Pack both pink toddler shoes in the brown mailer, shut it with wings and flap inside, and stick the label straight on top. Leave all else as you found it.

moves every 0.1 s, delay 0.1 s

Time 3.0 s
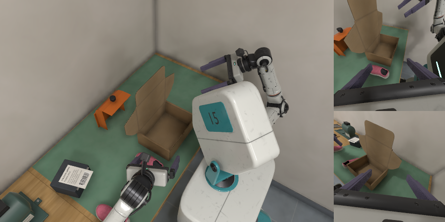C552 R542689443419557509505492600128e632716428 L497707357525562574597482482128e440713264

hold
B495500500
B483500500
B467500500
B455500500
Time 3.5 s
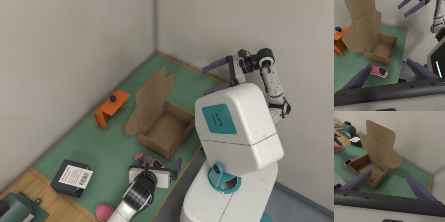C552 R545689441419558509505492600128e635716426 L501708355525562574597482482128e443713262

B448500500
B447500500
B452500501
B463500501
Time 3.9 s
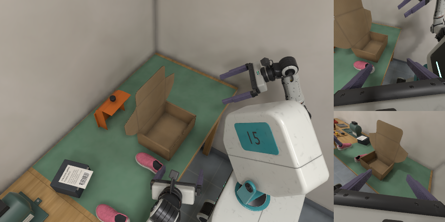C552 R565689428418557509505492600128e653716414 L520707342525562574597482482128e461713251

B479500500
hold
hold
hold
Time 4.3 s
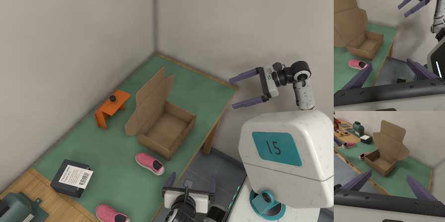C552 R571689424418557509505492600128e662716408 L527707338525562574597483482128e470713244

hold
hold
hold
R480508496499503499468 L478503495497490500468
R460516492498506497500 L457506490495480501500
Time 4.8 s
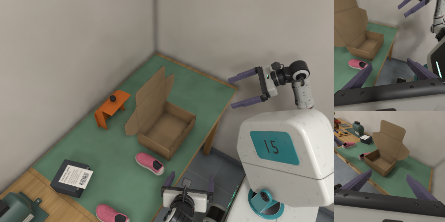C552 R571689424418557509505492600128e661716409 L526707338525562574597482482128e470713245

R452518489498507496500 L448507488494476501500
R457517490498507497500 L452507489495478501500
R474511494499504499500 L471504493497486501500
L491501497
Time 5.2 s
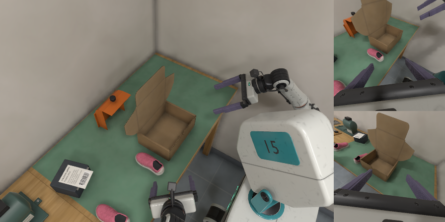C552 R555696421422561514514494599126e659707413 L509710334504567574598483511116e471709235

hold
R500500500
hold
hold
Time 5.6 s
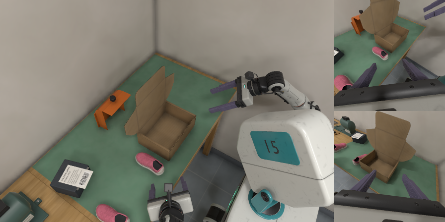C552 R550697420423562516516495599096e658706414 L504711332497569573597484519096e471709234

hold
hold
hold
R499499501
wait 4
Re497504502
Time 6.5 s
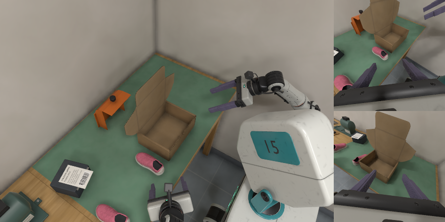C552 R550697420423562516516495599096e658706414 L504711333497569573597484519096e471709234

Re495506503
R500500500e492506504
Re492506504
Re492507504
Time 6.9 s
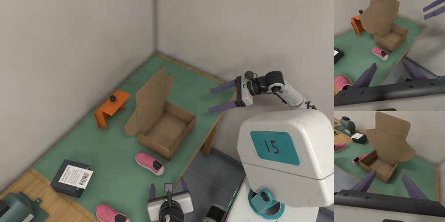C552 R550697420423562516516495599096e656708415 L504710333497569573597484519096e471709234

Re491507504
Re489509505
Re491508504
Re490507504
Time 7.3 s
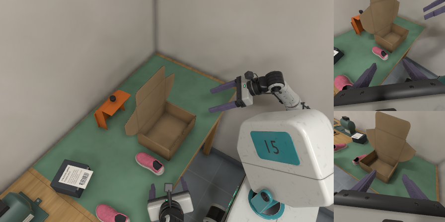C552 R550697420423562516516495599096e652712417 L504711333497569573597484519096e471709234

Re487508505
Re486510505
Re484510505
Re481512506
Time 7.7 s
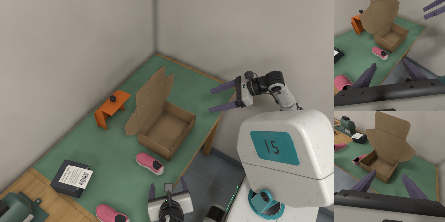C552 R550697420423562516516495599096e647715419 L504710333497569573597484519096e471709234

Re479511506
Re479511505
Re476511505
Re476511504
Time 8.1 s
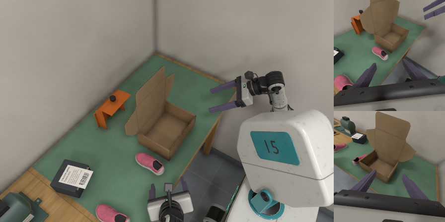C552 R550697420423562516516495599096e638721421 L504710333497569573597484519096e471709234

Re485506502
hold
hold
R497501499 L496501499499498500500
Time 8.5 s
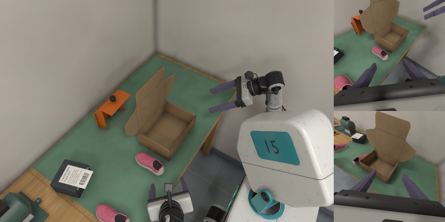C552 R550697420423562516516495599096e631724423 L504711333497569573597484519096e471709234

R481507496499503498500e509485503 L479504495497490500500
R464513492498506497500e514470507 L462507490496482501500
R463514490498506497500e510465508 L461508488496482501500
R470512491498505498500e504468507 L467508490496484501500
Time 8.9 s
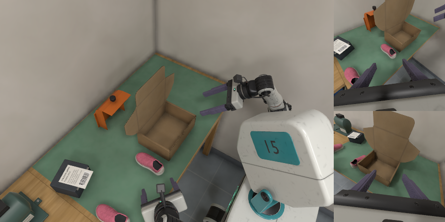C552 R540701418426565519521496598096e634717424 L493713330484572568592486537096e471707232

R474510492498504499500e486481507 L471507491496485501500
R470512489498505499500e459501510 L468509489496484501500
R463515482498506498500 L460513485495480501500
R461517474498507497500e432504506 L455516483494477501500
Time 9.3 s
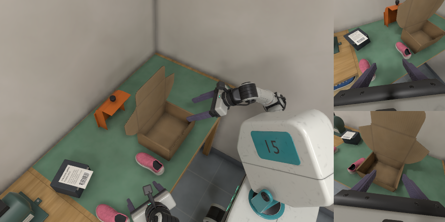C552 R527707413430568523529498596096e627709428 L479717325468575557580489559096e472706230

R463515469498507497500e440490502 L454516482494476501500
R466514467498507497500e447480498 L455516481494476501500e499492499
R467515465498507497500e449476495 L456517481494476501500e499490498
R468516464498507497500e452473490 L466512485495482502500e498493501
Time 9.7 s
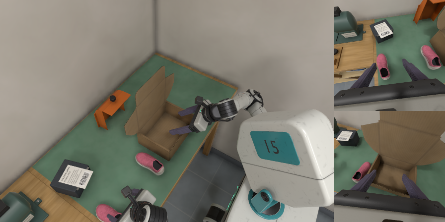C552 R513713401436572527538499592096e599706429 L461723318452579538557496582096e472705229

R469516464497507497500e452471487 L485506493498492501500e500495501
R470515463497506497500e455470482 Le500498500
R469515463497506496500e457468477
R469515463497507496500e456476472
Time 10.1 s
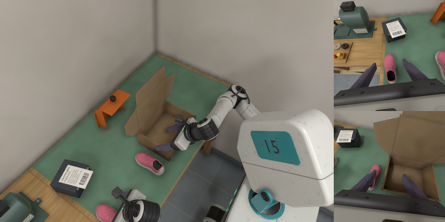C552 R499720385443576532548499588096e577693423 L452727314446580526543500590096e471702229

R469515463497507497500e458481468
R476512471497505498500e471484474
R489506486
hold
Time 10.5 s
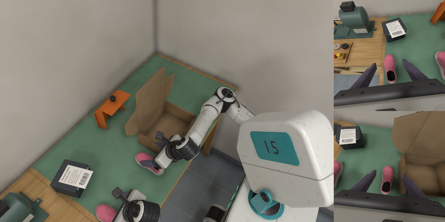C552 R485726370451580536558499582096e559683409 L452727313446580526543500590096e471703229

hold
hold
hold
hold
L499500500
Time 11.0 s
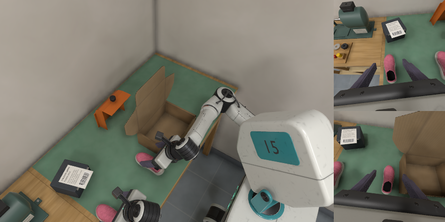C552 R486726370450580534557500582096e559683409 L452727314446580526543500590096e471703229

hold
hold
L500500501
hold
R499503501500500500484
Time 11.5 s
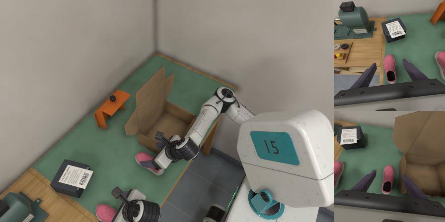C552 R486726370450580534557500582096e559683409 L452727314446580526543500590096e471703229

R496517503
R492533505
R491538506 L500500500
R492535505
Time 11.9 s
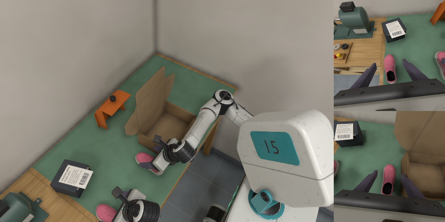C552 R483736371451580534557500582080e559687410 L452727314446580526543500590096e471703230

R494528504
R496521503
R498511502
hold
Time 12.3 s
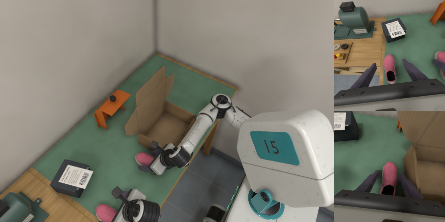C552 R481747373451580534557500582080e559694410 L452727314446580526543500590096e471703230

R500500500
R500500499500500500464
hold
hold
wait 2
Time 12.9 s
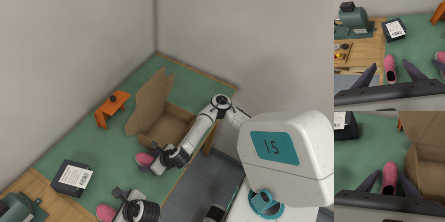C552 R481748373450580534557500582076e559695410 L452727314446580526543500590096e471703230

hold
hold
hold
R500477500
R500454501
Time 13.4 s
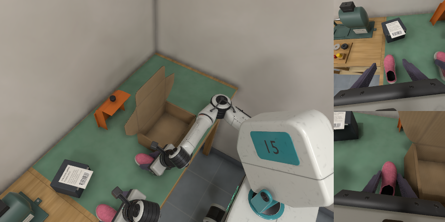C552 R481747373451580534557500582059e559695410 L452727314446580526543500590096e471703230

R502446504
R505450509
R512459521
R519468533500499500500e530485520
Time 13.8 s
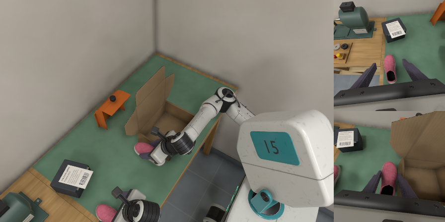C552 R482724376450580534557500582059e560684411 L452727314446580526543500590096e471703229

R523476540
R524482542
R524491544
R524498546
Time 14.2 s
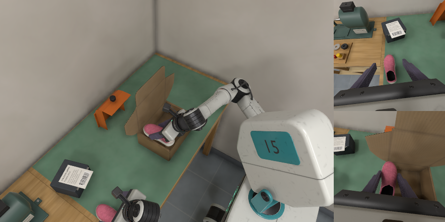C552 R491715391450580533556501583059e576681421 L452727314446580526543500590096e471703229

R524506546500499499500
R523512546
R521514546
R520514542501500500500
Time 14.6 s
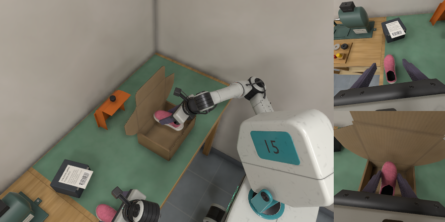C552 R503718414450580533555500584059e595686428 L452727314446580526543500590096e471703229

R513509526
hold
hold
hold
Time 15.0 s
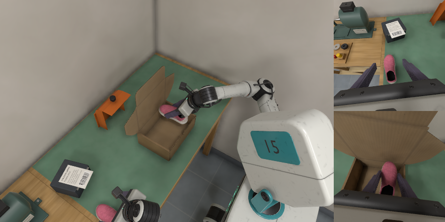C552 R507721423450580533555500584059e607690430 L452726314446580526543500590096e471703229

R499521501e505506501
R497542502e506512501
R498549501
R500546499
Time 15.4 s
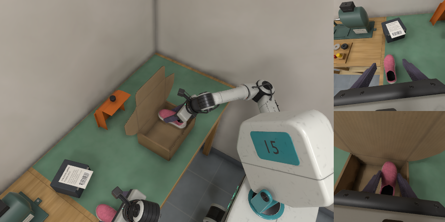C552 R506730424450580533555500583059e607692430 L452727314446580526543500590096e471703229

R500536500
R500523500499499500518
R500510499
R500502500500500500500
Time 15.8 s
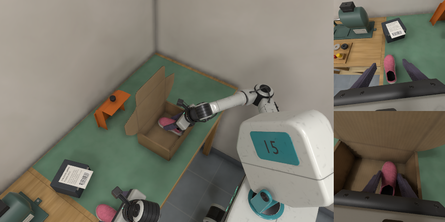C552 R506747424450580532554500584059e609699431 L452726314446580526543500590096e471703230

hold
hold
hold
hold
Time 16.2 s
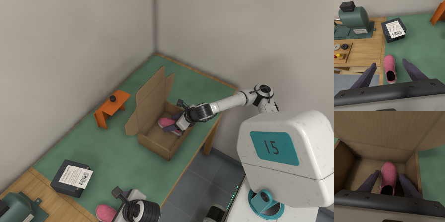C552 R506747424450580533555500584077e609699431 L452727314446580526543500590096e471703230

hold
R504477498 L496517501500500500484
R508455495 L492534503
R513448492 L490539503500501500500
R518452492500499500500e511481500 L491535503
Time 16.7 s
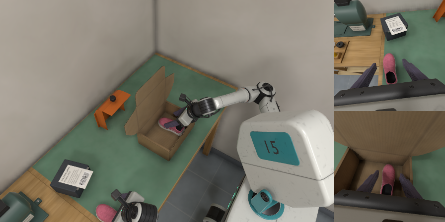C552 R509734422449580533554500584077e610696431 L450736315446580526543500590095e472706228

R525461493501490503500 L494528503
R532471494502481507500 L496521502500500500464
R538478495502476509500 L498511501
R541481494502473509500
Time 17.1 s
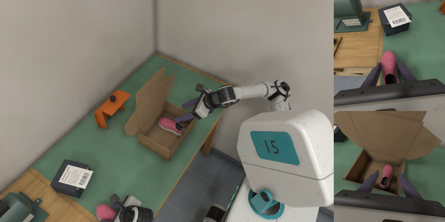C552 R521718419438575523537502593077e625691429 L447747316446580526544500590056e474711226

R543482494503471509500
R540482494503473510500
R524488497501484507500
R508496500
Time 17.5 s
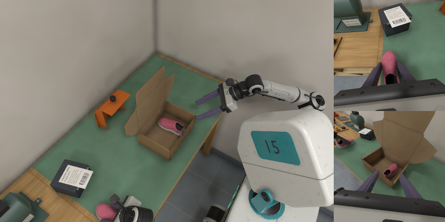C552 R539710417424564500499500600077e658694415 L447747316446580526544500590056e474711226

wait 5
R499501500
hold
hold
hold
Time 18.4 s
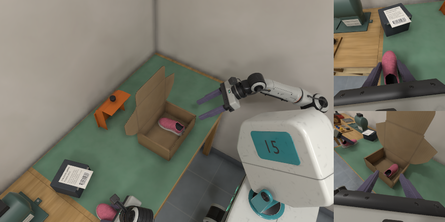C552 R539710416423564498497500600077e660694413 L447747316446580526544500590056e474711226

L500480501
L501457502
L504446506
L508451513e490475527
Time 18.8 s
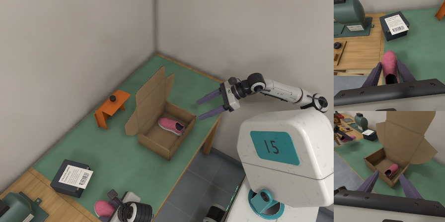C552 R539710416423564498497500600077e660694413 L447735316446580526544500590056e473708228

Re499502501 L515467528500501501500e490472534
L522484542500502501500e491472541
L526495548500502500500e495473544
L527497548501502500500e499477546
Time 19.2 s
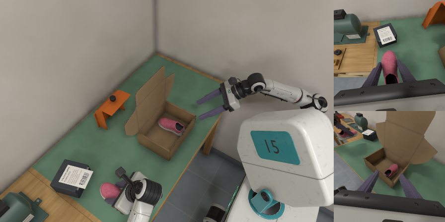C552 R539710417423564498497500600077e660695413 L455723330446580527545501589056e468697243

L526498548501503500500e503484548
L526498548e506481545
L527499547501502500500e510483546
L527498548501503500500e513490547
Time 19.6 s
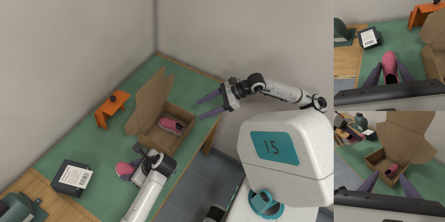C552 R539710416423564498497500600077e660695413 L466722352447580528548501588056e469687264

L526499548e516494546
L526499548501502500500
L526498548501503500500
L526498548
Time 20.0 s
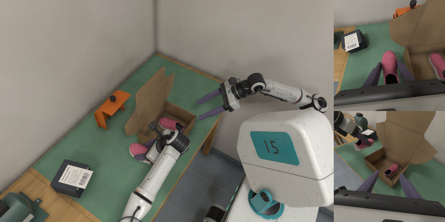C552 R539710416423564498497500600077e660695413 L478722373448580530550500586056e477683285

L526499548501503500500
L526498548
L526497548501503501500
L525498545
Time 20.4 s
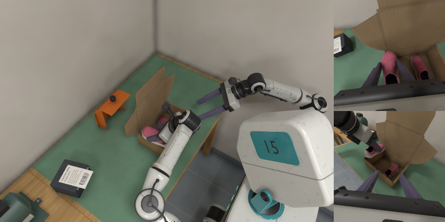C552 R539710416423564498497500600077e660695413 L489721394449580531553500585056e490681304

L515499528501502500500
hold
hold
L499500500
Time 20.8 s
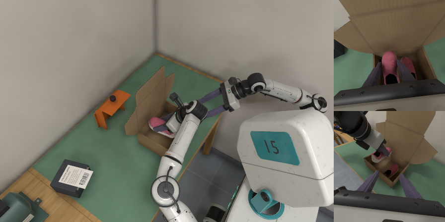C552 R539710416423564498497500600077e660695413 L495721404450580533555500584056e501680314

hold
L500503500
L499521500
L498540501
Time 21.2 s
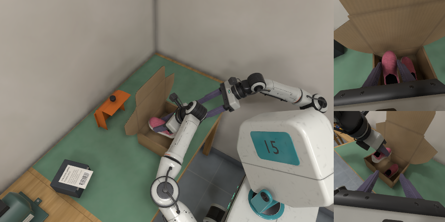C552 R539710416423564498497500600077e660695413 L495722404450580533555500584056e501681313

L498548502
L499547500
L501536500
L501523500500500500520
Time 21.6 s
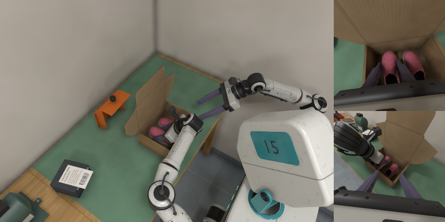C552 R539710416423564498497500600077e660695413 L494743404450580533555500584056e498691313

L501510500
L500503500
hold
hold
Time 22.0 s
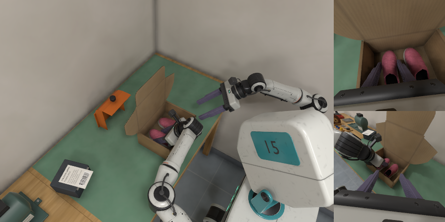C552 R539710416423564498497500600077e660695413 L494747404449580533555500584068e498693313

hold
hold
hold
R492488505489505498500 L504477498
R484475509478510495500 L507455495
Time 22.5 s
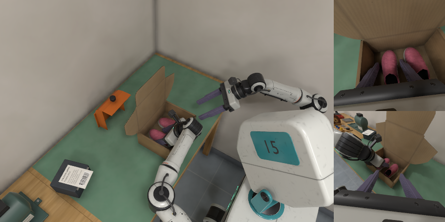C552 R539709417424565497498502600077e660695413 L494746404450580533555500584076e498694313

R480471510474512494500 L510449491
R480471509474513495500 L511454487500501500460
R480471509474513495500 L507467483502510501460
R480470510475512495500 L502481480503519503460
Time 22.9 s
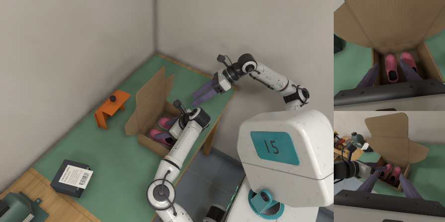C552 R531698421427567486515536592077e644692423 L498727401450580534556500583076e498683312

R479470510475512495500 L497490477504524504460
R480471510475513495500 L497495474504527504460
R480470510475513495500 L496498472505528504464
R479470510475512495500e468484503 L496499474504526503500
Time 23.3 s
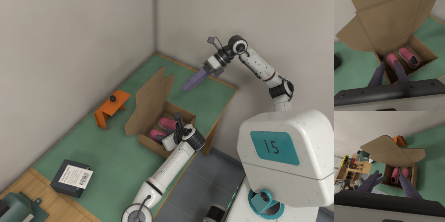C552 R521683426429564472537569562077e627688429 L498720389463573557584499555036e481683294

R479472510475513495500e471484501 L498500484502517502500
R481474510475513495500e475486499 L500501495
R482479510475513495500
R481483509475513495500
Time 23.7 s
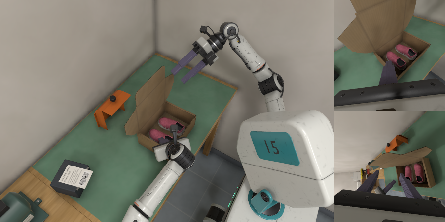C552 R513671430428557461552582523077e613681429 L497720383473570566593500537000e473687278

R476491509474513496500
R472499511474513496500
R471512511475512495500
R474518508477511495500
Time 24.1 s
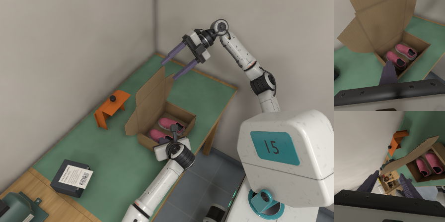C552 R501668434424546454559578480077e604680428 L497720383473571566593500537000e473687279

R485514505485508497500
hold
hold
hold
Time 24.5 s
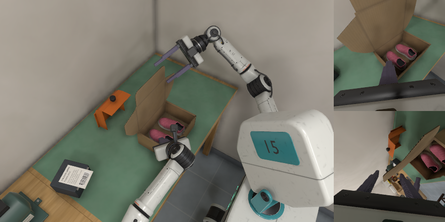C552 R496673436421540453559570461077e602683429 L497720383473571566593500537000e473687279

R499500500 L500500500
hold
R494503496 L500505500
R483509489 L500515500
R476512486 L499520499
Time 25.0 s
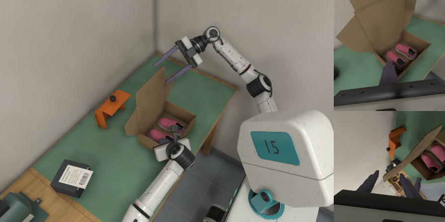C552 R495673435421541454559571461077e601683429 L497721383473571566593500537000e473688279

R478511488 L499515499
R488509491500500501484 L500508500
R498507494
R504506497500500500468 L500503500
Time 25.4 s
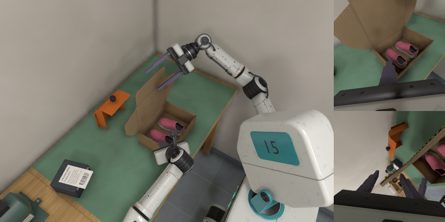C552 R487679429421540453559571461077e598686429 L497727383473570566593500537000e472691278

R506506497500500500500
R506506497500500501460
R505506497500500501460
R505509497501500500460
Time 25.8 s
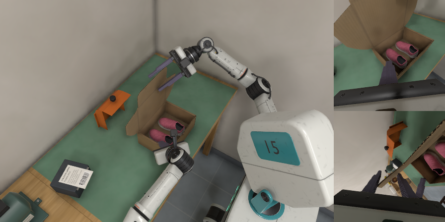C552 R489680428421539454558572461051e602688430 L497727383473570566593500537000e472691278

R504512498500500499490
R503510498500500501490
R503509498502500503490
R503508498504500507490
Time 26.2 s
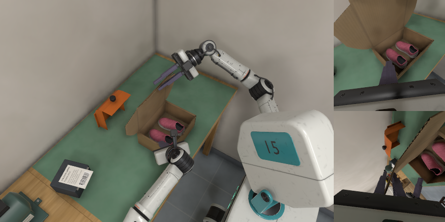C552 R491683426420540454558573463021e606689430 L497727383473570566593500537000e472692278

R502506499507500511500
R502506499509500514490
R501503500510500516493
R502503499510500515494
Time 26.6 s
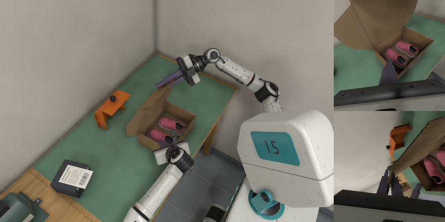C552 R493685425414530458544585472012e614694431 L497727383473570566593500537000e472692278

R502504499509500515488
R502505499509500515500
R502502500510500516500
R502503499510500516500
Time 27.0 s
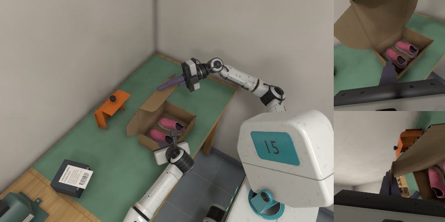C552 R494686425409516461524596485003e622700430 L497727383473570566593500537000e472692278

R502503499509500515500
R502504499509500515500
R502504499509500515500
R502504499509500514500
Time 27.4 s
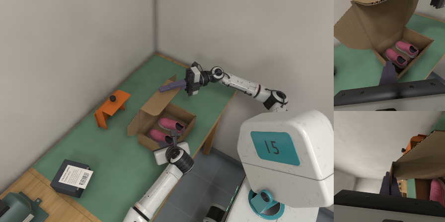C552 R495687424407500463500600500003e627706428 L497727383473570566593500537000e472692278

R502505499509500514500
R502505499509500515500
R501506499509500515500e497519496
R500505500507500511500e497514497
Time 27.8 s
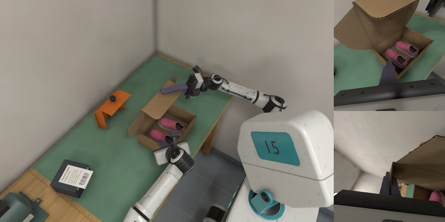C552 R497688423409485461478597514003e628713427 L497727383473570566593500537000e472692278

R499504501503500505500e497510498
Re498506499
hold
hold
R498504501500500501514
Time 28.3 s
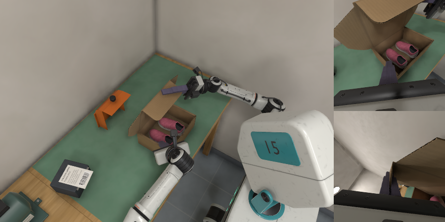C552 R497688423410481461472594518003e627717426 L497727383473570566593500537000e472692278

hold
hold
hold
R499501501
hold
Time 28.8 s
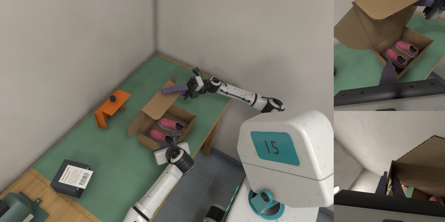C552 R497689423410481461472594519017e627717426 L497727383473570566593500537000e472692278

R501496502498500497540
R503488506494500490540
R506481508491500486533
R507480509489500485500
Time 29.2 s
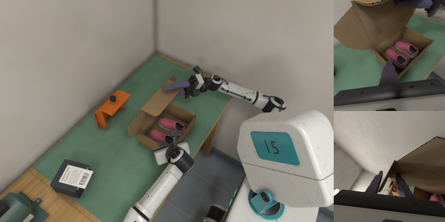C552 R497686424409486461478597515058e628713427 L497727383473570566593500537000e472692278

R513482512489500484500 L498493500499500499540
R522485517490500484500 L494475499499501499540
R529487520490500485500 L485464498500503500540
R531489522489500485500 L474468496500505501540
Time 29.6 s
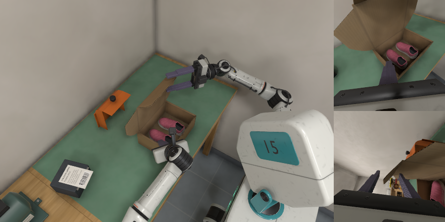C552 R502679428407499462499600501071e632702428 L496724383474571566593500537000e472689278

R525493521497498487486 L466473495500506501540
R516497518511494493500 L464475494501507500523
R507500516522490499500 L464474495501507500500
R502502516526489501500 L464474497500507501500
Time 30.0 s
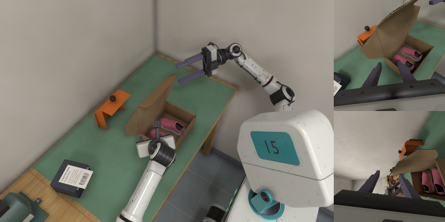C552 R515675439410517459520598498063e630698428 L483709381480570568596500528056e470686269

R500503517527489501500 L465473500500507501500
R499504517528489501500 L466472503501507501500
R499506516528489502500 L475478503501505501500
R499508516528489502500 L489489502
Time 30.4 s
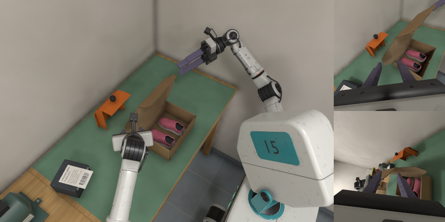C552 R515676446417534455515590541057e615693430 L467697381487570570598501517056e470684266

R500510515528489501500 L498498501500500500500
R500512513528489501500
R500514512528489501500
R500516512527489501500 L500500500
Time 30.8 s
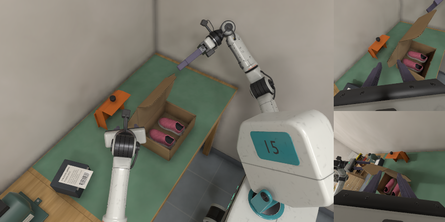C552 R515681453424550459502565576057e605687430 L464694381488570571599501515056e471683267

R500518511527489501500
R500519510528489501500
R500520510528489502500
R500520510527489502500
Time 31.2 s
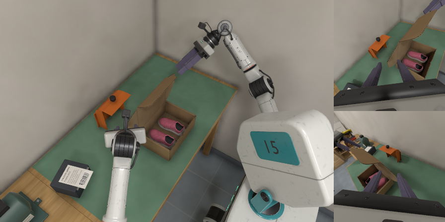C552 R515688457429564471486528595057e605686430 L464694381488570571599501516056e471683267

R500515508521491501500
R500506503510496500500
hold
R500500500
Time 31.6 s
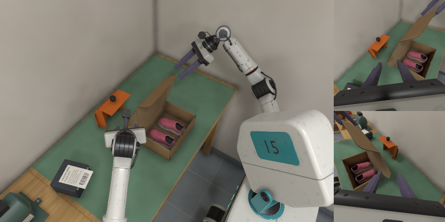C552 R515694461431570482474498596057e608689430 L464694381488570571599501516056e471683267

hold
R493507498 L499507507
R481520495500500501500 L497520519500500501500
R475527493 L496527526
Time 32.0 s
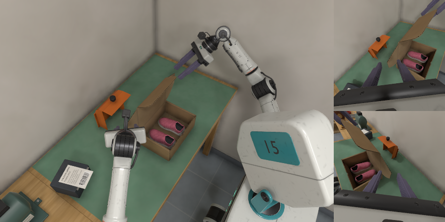C552 R514695460431570483474498597057e608689430 L464695382488570571599501516056e471683268

R478523494 L497523523501499501500
R488513494500503501488e507505500 L501514514501496501488
R498506493500508501500 L506505505501493500500
R505501492500511500479 L510501500501490500479
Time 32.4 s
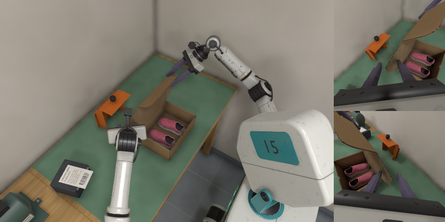C552 R506705458430569483475498597057e608693431 L463705391486569571599502517056e472687274

R506501491500511500500 L509501498500489500500
R505501491500511500487 L510500499500489500490
R503501489499510500500 L512500501500489500500
R502501488499510500494 L513501502500489500495
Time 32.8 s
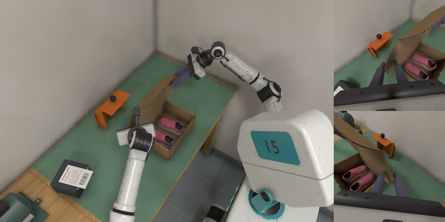C552 R508705455428569495491498600032e618694430 L466705391476569568595502532032e472684275

R502501488499510500500 L513501503500489500500
R501501489499511500496 L512500503500489499495
R500501489500511500500 L511500504500490499500
R500500489500510500496 L510501505500490500496
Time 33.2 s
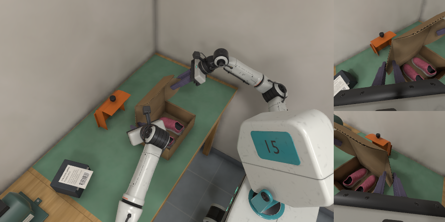C552 R509705451428569507508499600023e623694430 L471705391464569563588502548022e475681280

R500500490500511500500 L510501504500489500500
R500500492500508500500 L508501503500491500500
R500500496500504500500
L501500501
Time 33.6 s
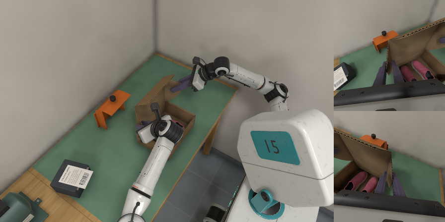C552 R510706446430568519525499597020e624694430 L475706393454569556578501562019e478678287

L500500500500500500500
R500500500500499500493 L500500500500500500494
hold
hold
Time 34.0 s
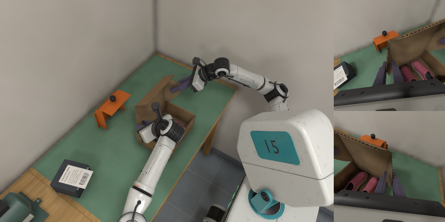C552 R510706446430568520526499597020e624694430 L475706393454569556578501563019e479678288

hold
hold
hold
R499500499500500500533 L501500501500500500533
hold
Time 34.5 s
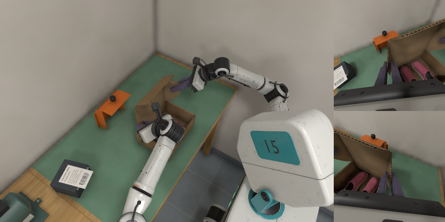C552 R510706446430568519525499597013e624694430 L475706393454569556578501563013e479678288

L500500500
R500500500
hold
hold
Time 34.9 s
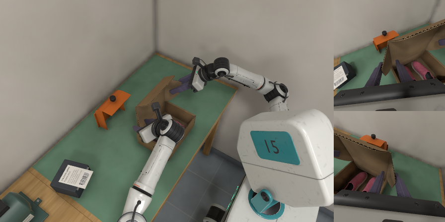C552 R509706445430568519525499597046e624694430 L475706393454569556578501563046e479678288

hold
hold
R502500505 L496500497
R505500515 L488500490
R513494517 L490494482
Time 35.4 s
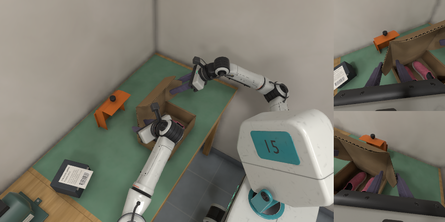C552 R510706446430568519525499597046e624694430 L475706392454569556578501563046e478678287

R523485510 L501485475
R531482508 L505482468
R534487514 L500487463
R521495521499500499460 L489496472499500499460
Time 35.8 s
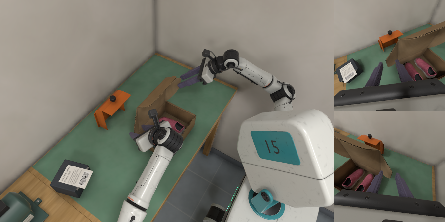C552 R521700453429568519525499597046e630693428 L473700379454568557578501563046e475677278

R500504526499500499460 L476504489499500499460
R480510527499500498460 L468510507498500498460
R467511522499501498466 L466512521
R470508514500501498500 L475508522499499499460
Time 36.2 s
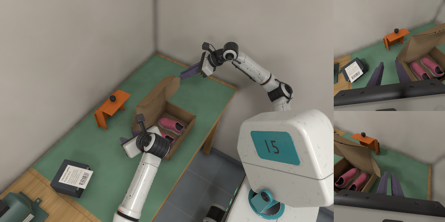C552 R519702464431570518525500597003e628693429 L463701377455570555578500563030e472679271

R485504506 L488504511
hold
R500498500500500501500
hold
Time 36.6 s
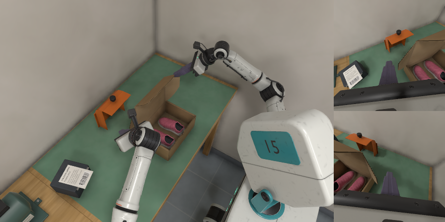C552 R513703466432571518526500597000e619693430 L458703381456571554578500563000e473680275

hold
R500500499
hold
hold
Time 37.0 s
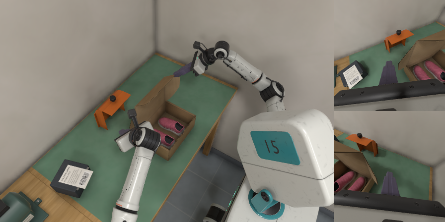C552 R513703466432571518525500597000e619693430 L458703381455571555577500563000e473680275

R497499489500501500500 L503499511500501500500
R494498478500502500500 L507498520500502500500
R499500475 L516499514
R505501476 L524501503
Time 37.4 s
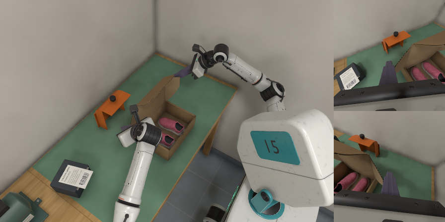C552 R511703460432571519527500596000e620693430 L460703386456571555578500562000e474680279

R505502475 L528501502
R502501475 L527501506
R498500476e503496499 L525501510
R496500478 L523500513
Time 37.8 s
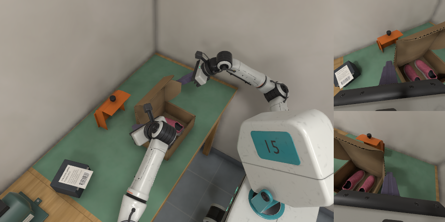C552 R513703451432570520527500596000e624694430 L470703388456571555578500562000e476678283

R494500481 L518501513
R496501484 L515502510
R505506484 L517506501
R515510485 L520511492
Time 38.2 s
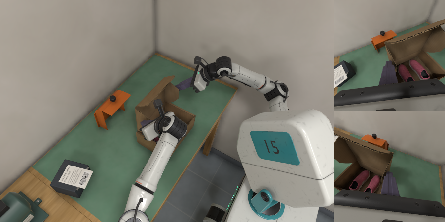C552 R512703442432571520528500596000e623693430 L479703393456571555578500562000e480677289

R520514486 L520514487
R519517487 L519517487
R517520488 L518520488e496505495
R515522489 L517522490
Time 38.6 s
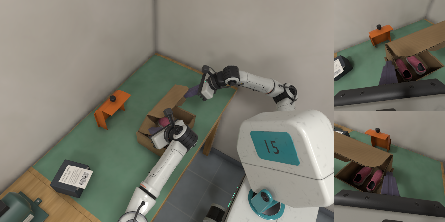C552 R520710436432570520528500596000e633694427 L488710387456570556578500562000e479679288

R514523490 L514524491
R512525491 L512525492
R509526493 L509526493
R507525495 L507525495
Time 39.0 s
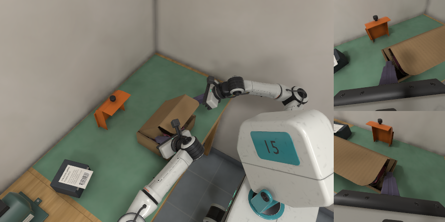C552 R526719432432570520528500596000e643695424 L493719384456570556578500562000e478682288

R504516497 L504517498
hold
L501501500
hold
R501499502 L500499498
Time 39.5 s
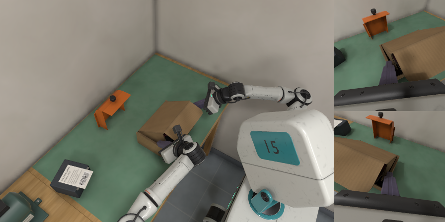C552 R528726430432571519527500596000e647695422 L495725383456571556578500562000e477686288

R504493512 L495494490
R505487522499499499500 L495488482500501500500
R490484526495496498500 L512485482500505500500
R471483525491493497500 L532483487500508500500
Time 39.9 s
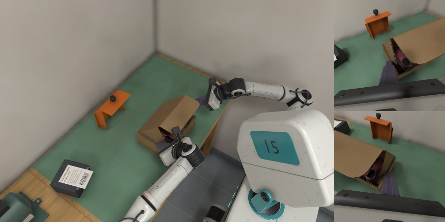C552 R529724434432571519527500596000e647695422 L494724379456571556579500562000e475685284

R461482524490491497500 L539478496500509500500
R459482522490491497500 L539472504500510500500
R458486516490491497500 L534468511499510500500
R456492508489490496500 L529467517499510500500
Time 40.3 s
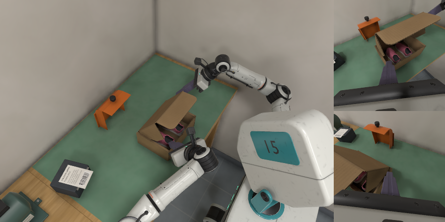C552 R514715446435576498514515598000e624696430 L510713376464570562587500550000e478679286

R455500494489490496500e437488498 L527466521500510499500e507491509
R455508481490491497500 L524465523500511499500e515482513
R458513474491492497500 L518464527500511500500
R462516472492493497500 L511465531501510501500
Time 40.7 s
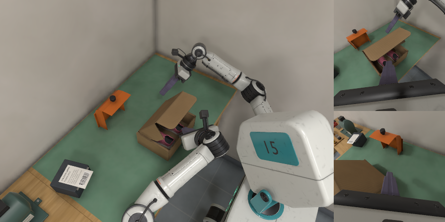C552 R494714443441577474500532595000e595692429 L522698385475571566593500536000e484671293

R476512481495496498500 L497472534501510500500
R492504494 L485477534501510500500
R500500501 L487487522501506500500
L494496508
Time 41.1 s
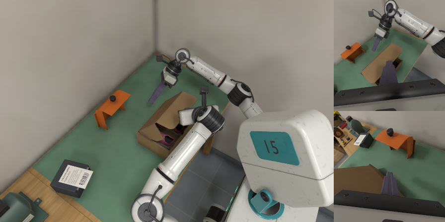C552 R484719435446576464494540592000e582692425 L521685399485571569598500521000e490668298

hold
L499501500
hold
hold
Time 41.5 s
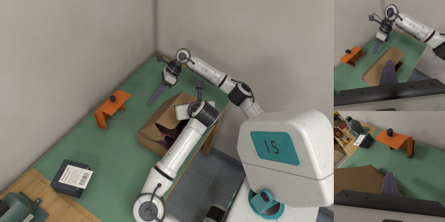C552 R484719435446576464494539592000e582692425 L520684401486571569598500519000e490668299

R497508495 L500511499
R493516490 L500522499
R493520489 L502525498
R495519488 L506522496
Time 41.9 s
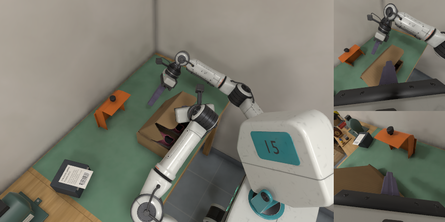C552 R482722433446576464494539592000e583694425 L520689401486571569598500519000e489670298

R498517488 L509520494
R500515488 L509521494
R503511491 L509520494
R505506493 L508521494
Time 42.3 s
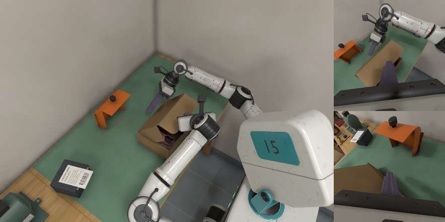C552 R481730428446576464494539592000e585699426 L523698399486570570598500520000e486675298

R505503496 L504525497
R502501499 L499528500
L494529504
L491527506
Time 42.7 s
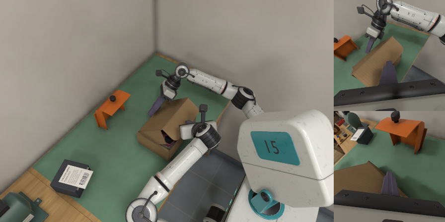C552 R483731426445576464494539592000e588700427 L525709397486570570598500519000e485680297

L490521507
L490517507
L493516504
L498517501
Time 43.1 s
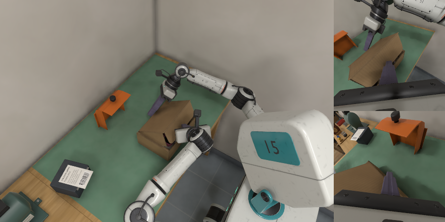C552 R483731426445576464494539592000e588700427 L521718400486570570598500519000e483686297

L501518499
L501517499
L500511500
L499504500
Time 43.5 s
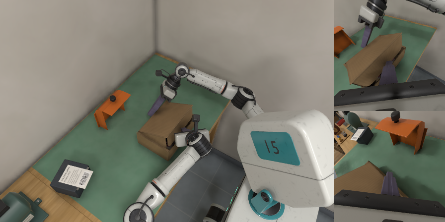C552 R483732426445576464494539592000e588700427 L522725400486570570598500519000e482690297

hold
hold
R501481500502497501500
R506464498504493504500
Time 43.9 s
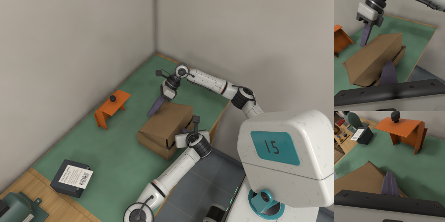C552 R483732426445576464494539592000e588700427 L522726399486570570598500519000e482690297

R521463491508487508500 L499500500500500500500
R537475484512481511500
R544480480513478513500
R544481479513477513500
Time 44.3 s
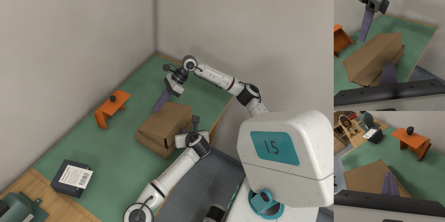C552 R489719423444575463478529593000e596697429 L522726399486570570598500519000e482690296

R541486480512479512500
R536494482509483510500
R524506487505490505500
R513518492 L501499499500500500538
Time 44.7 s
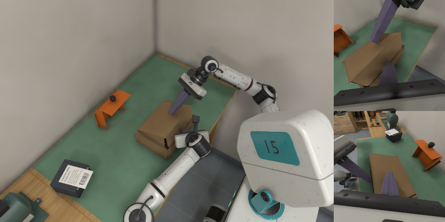C552 R508712415442571460446504584000e614699431 L522726399487571570598500519000e482690296

R508525495 L507496489499500501500
R507527495499499499500 L511493477499500504500
R506522494 L505496464498501508500
R507517492 L493500456496502511500
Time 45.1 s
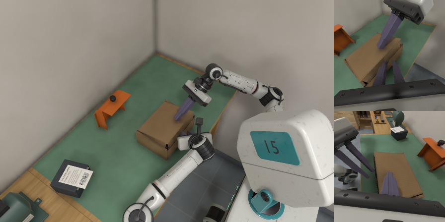C552 R513719411442571459442500581000e622701430 L524725396486571569598501519020e482688296

R507514491 L479502455495502512500
R506510493 L468502459494502513500
R500494503 L460502465494502514500
R493478515 L457502468494502514500
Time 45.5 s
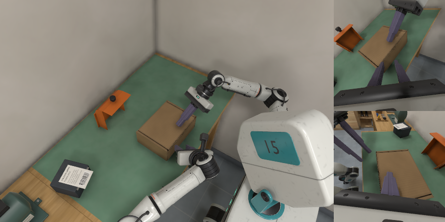C552 R517727408443571459441500581000e626702429 L517725376474571565597521515038e476684284

R486477528 L455502470494502513500
R482485537 L455502471495502512500e491495460
R480490540 L455502472495502513500
R482491537 L456501472495502513500
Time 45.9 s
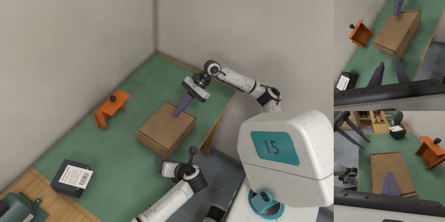C552 R511719419443571458441501581000e617701430 L497726362462570561591541509038e471682267

R489495523 L456501472495502512500
R496498508 L456500472495502512500
L456500472495502513500
L455501474495502513500e504503460
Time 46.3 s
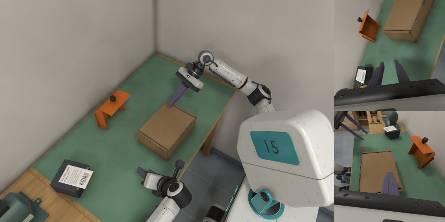C552 R507716429443571458441501581000e607700430 L478726349452566558581558502038e469683248

L454501477495502513500e506502464
L452499481495502513500
L450499487496502513500
L449500492496501512500
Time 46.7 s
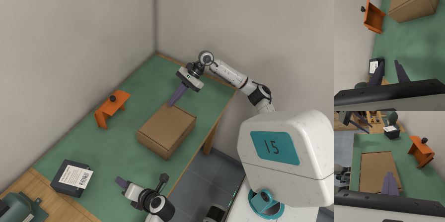C552 R507716429443571458441500581000e608700430 L457726339441559555568573494038e471685232

L449500495495501512500
L452499498496502512500
L470500499498501508500
hold
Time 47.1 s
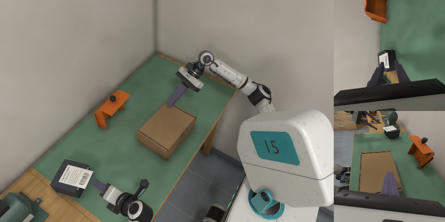C552 R506716429443571458441500581000e608700430 L435726337432551553553584487038e472688226

L500499501500500500500
hold
hold
L490509507500500500497e498499507
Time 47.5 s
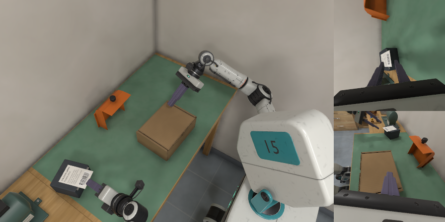C552 R506716429443571458441500581000e608700430 L432726337431550553551585487038e472688226

L480517513500500500497
L480514513
L485507510
L487503509
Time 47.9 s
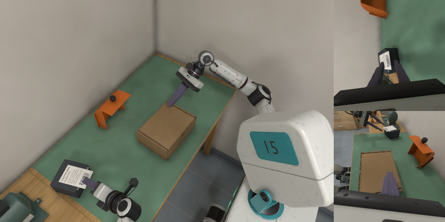C552 R506716429443571458441500581000e608700430 L426731341431550553551585486035e471689230

L488502508501500500489
L493499505
L497497502500500500487
L497495502
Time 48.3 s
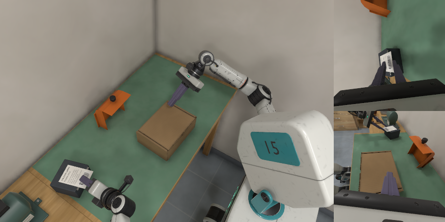C552 R507716429443571458441500581000e608700430 L422732343432550553552585487025e470690233

L499496501
hold
L500498500
L500499500500500500488
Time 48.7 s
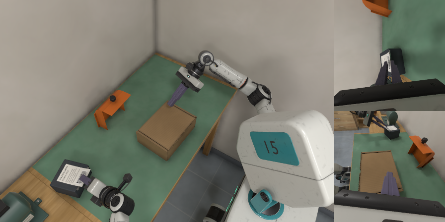C552 R506716429443571458441500581000e608700430 L421730344431550553552585487011e470689234

hold
L502502499500500500500
hold
hold
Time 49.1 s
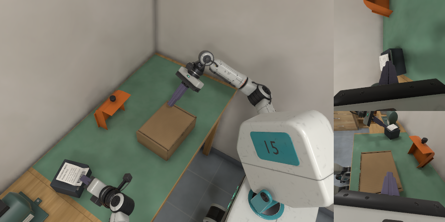C552 R507716429443571458441500581000e608700430 L421729344431549553551585487000e470689234

L510483497
L520464497
L528460506499502499500e502478504
L533472517499503499500e500478514
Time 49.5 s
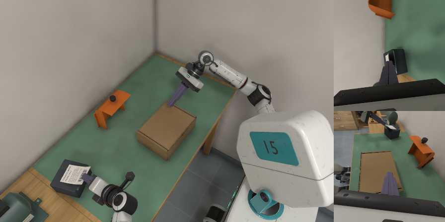C552 R506716429443571458441500581000e608700430 L425721343431549553551585487000e471686232

L537483527499504499500
L539492533500505499500
L540495535500506499500
L540495535499506499500
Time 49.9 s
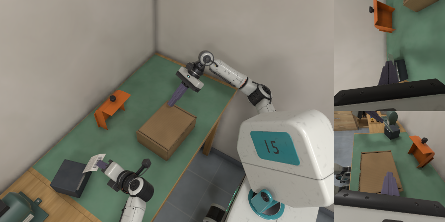C552 R507716429443571458441500581000e608700430 L441713354435551557551584483000e470679242

R500500500 L540495535499506499500e502489536
L540495535500506499500e504489535
L539495535500506499500
L540495535500506499500
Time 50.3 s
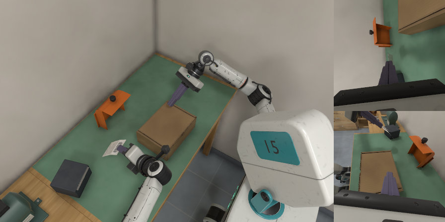C552 R506716429443571458441500581000e608700430 L457711368440552561551583478000e471675258

L540495535500506499500
L540495535500507499500
L540495534500507499500
L540494534500506499500e517492535
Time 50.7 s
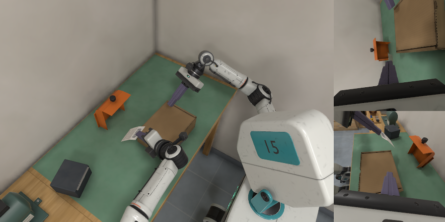C552 R506716429443571458441500581000e608700430 L476708385448553567550582473000e475672275

L540495535500506499500e520491535
L540495535500506499500e521495534
L540495534500506499500
L537495532500506499500
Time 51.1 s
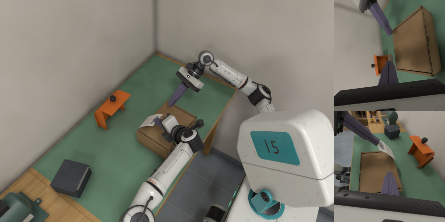C552 R506716429443571458441500581000e608700430 L494706401455555571548581468000e484669290

L523497520
L507499506
hold
hold
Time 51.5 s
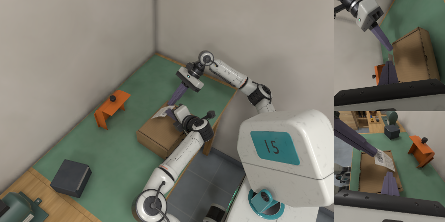C552 R506716429443571458441500581000e608700430 L505705410459555572547581465000e490669299

L503508496
L506515492
L507518491
R499501498 L509517492
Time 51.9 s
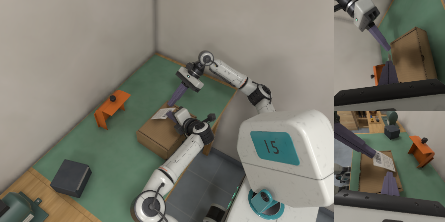C552 R506716429443571458441500581000e608700430 L506708408459555573547581465000e489670298

R491504488500501500500 L509518493
R483507478500502500500 L508520494
R480509473500502500500 L506519495
R481509474500502501500 L505517496
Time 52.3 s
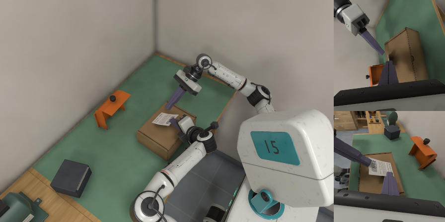C552 R503718424442571459442500582000e607701430 L509716405459555573547581466000e488673299

R485512479 L504515497499500500500
R490515486500501500500e498502500 L504512498
R495517494 L502507499
R498515499
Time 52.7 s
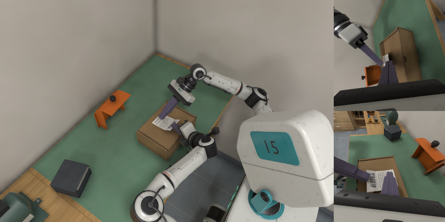C552 R496724414442571461444500583000e605703430 L511723404459555573547581465000e488676300

R500510500 L501500500
hold
hold
L501500500500500500514
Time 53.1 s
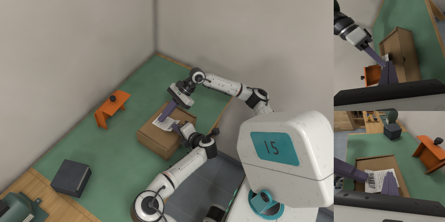C552 R495727414441570461445500583000e606704430 L511723403459555573547581465000e488677300

L501498500
hold
L501497499
L506496495
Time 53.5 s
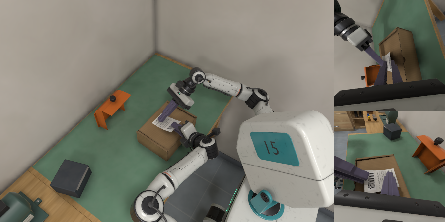C552 R495727414441570461445500583000e606704430 L512723403459555573547581465014e488676300

L510495489500500499540
L505490479500499498540
R501503499 L495485471501498497535
R507497495 L485482467501497496500
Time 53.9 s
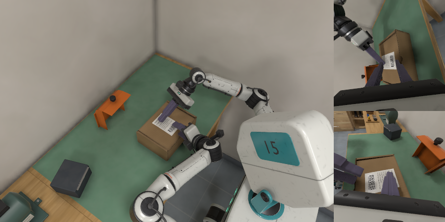C552 R495727414440570461445500583000e606704430 L515721400459556573548581465045e487674298

R514492490 L480480465501496495500e481489465
R517495488 L478479463501496495500
R517505487 L478479462501496495500
R511509492 L478480463501496494500
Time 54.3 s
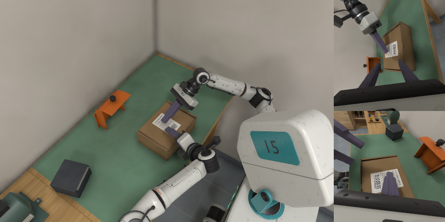C552 R500725410441571461445500583000e610703430 L507711383460557572555578470070e479670283

R505506497 L479481466501496495500
R506496495 L487488479
R512489491 L495496493
R517494488
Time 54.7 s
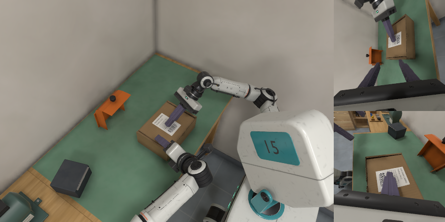C552 R504727408441571461445500583000e615704430 L500704369460558571561574474069e474670267

R518505487
R511510492
R504509498
R500506500 L500500500500500499500
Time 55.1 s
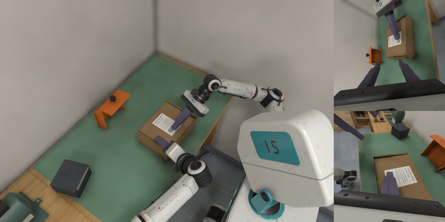C552 R511727403441571461445500583000e622703430 L499703369460558571561574474069e474670267

L500500500
hold
hold
R504481503500500499540
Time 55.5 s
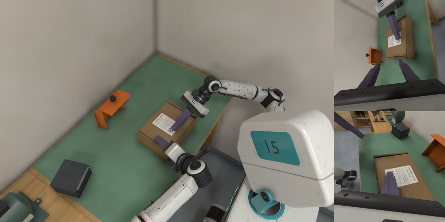C552 R511728403441570461445500583000e622703429 L499703369461558571562574474069e474670267

R509459506500500499540
R518452512500500500540
R526458518500500500540
R530461520500500500540
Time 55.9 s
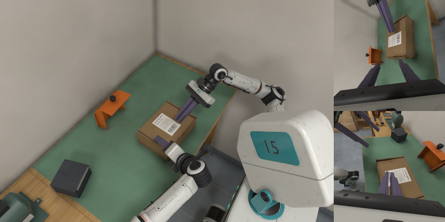C552 R517712407441571461445500583018e622699430 L499703369461558571562574474069e474670267

R528464518500500500540
R517478511500500500522
R505493504
hold
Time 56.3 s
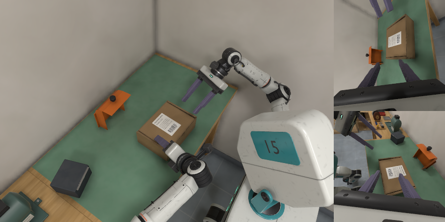C552 R526700413441570461445500583070e627696429 L499703369461558571562574474069e474670267

hold
hold
hold
R500500500
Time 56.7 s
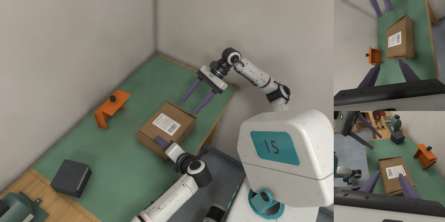C552 R526700413441571461445500583070e626696429 L499703369461558571562574474069e474670267

hold
hold
hold
hold
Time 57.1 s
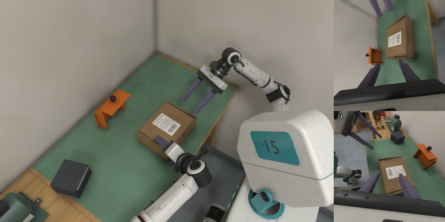C552 R526700413441571461445500583070e626696429 L499703369461558571562574474069e474670267

done
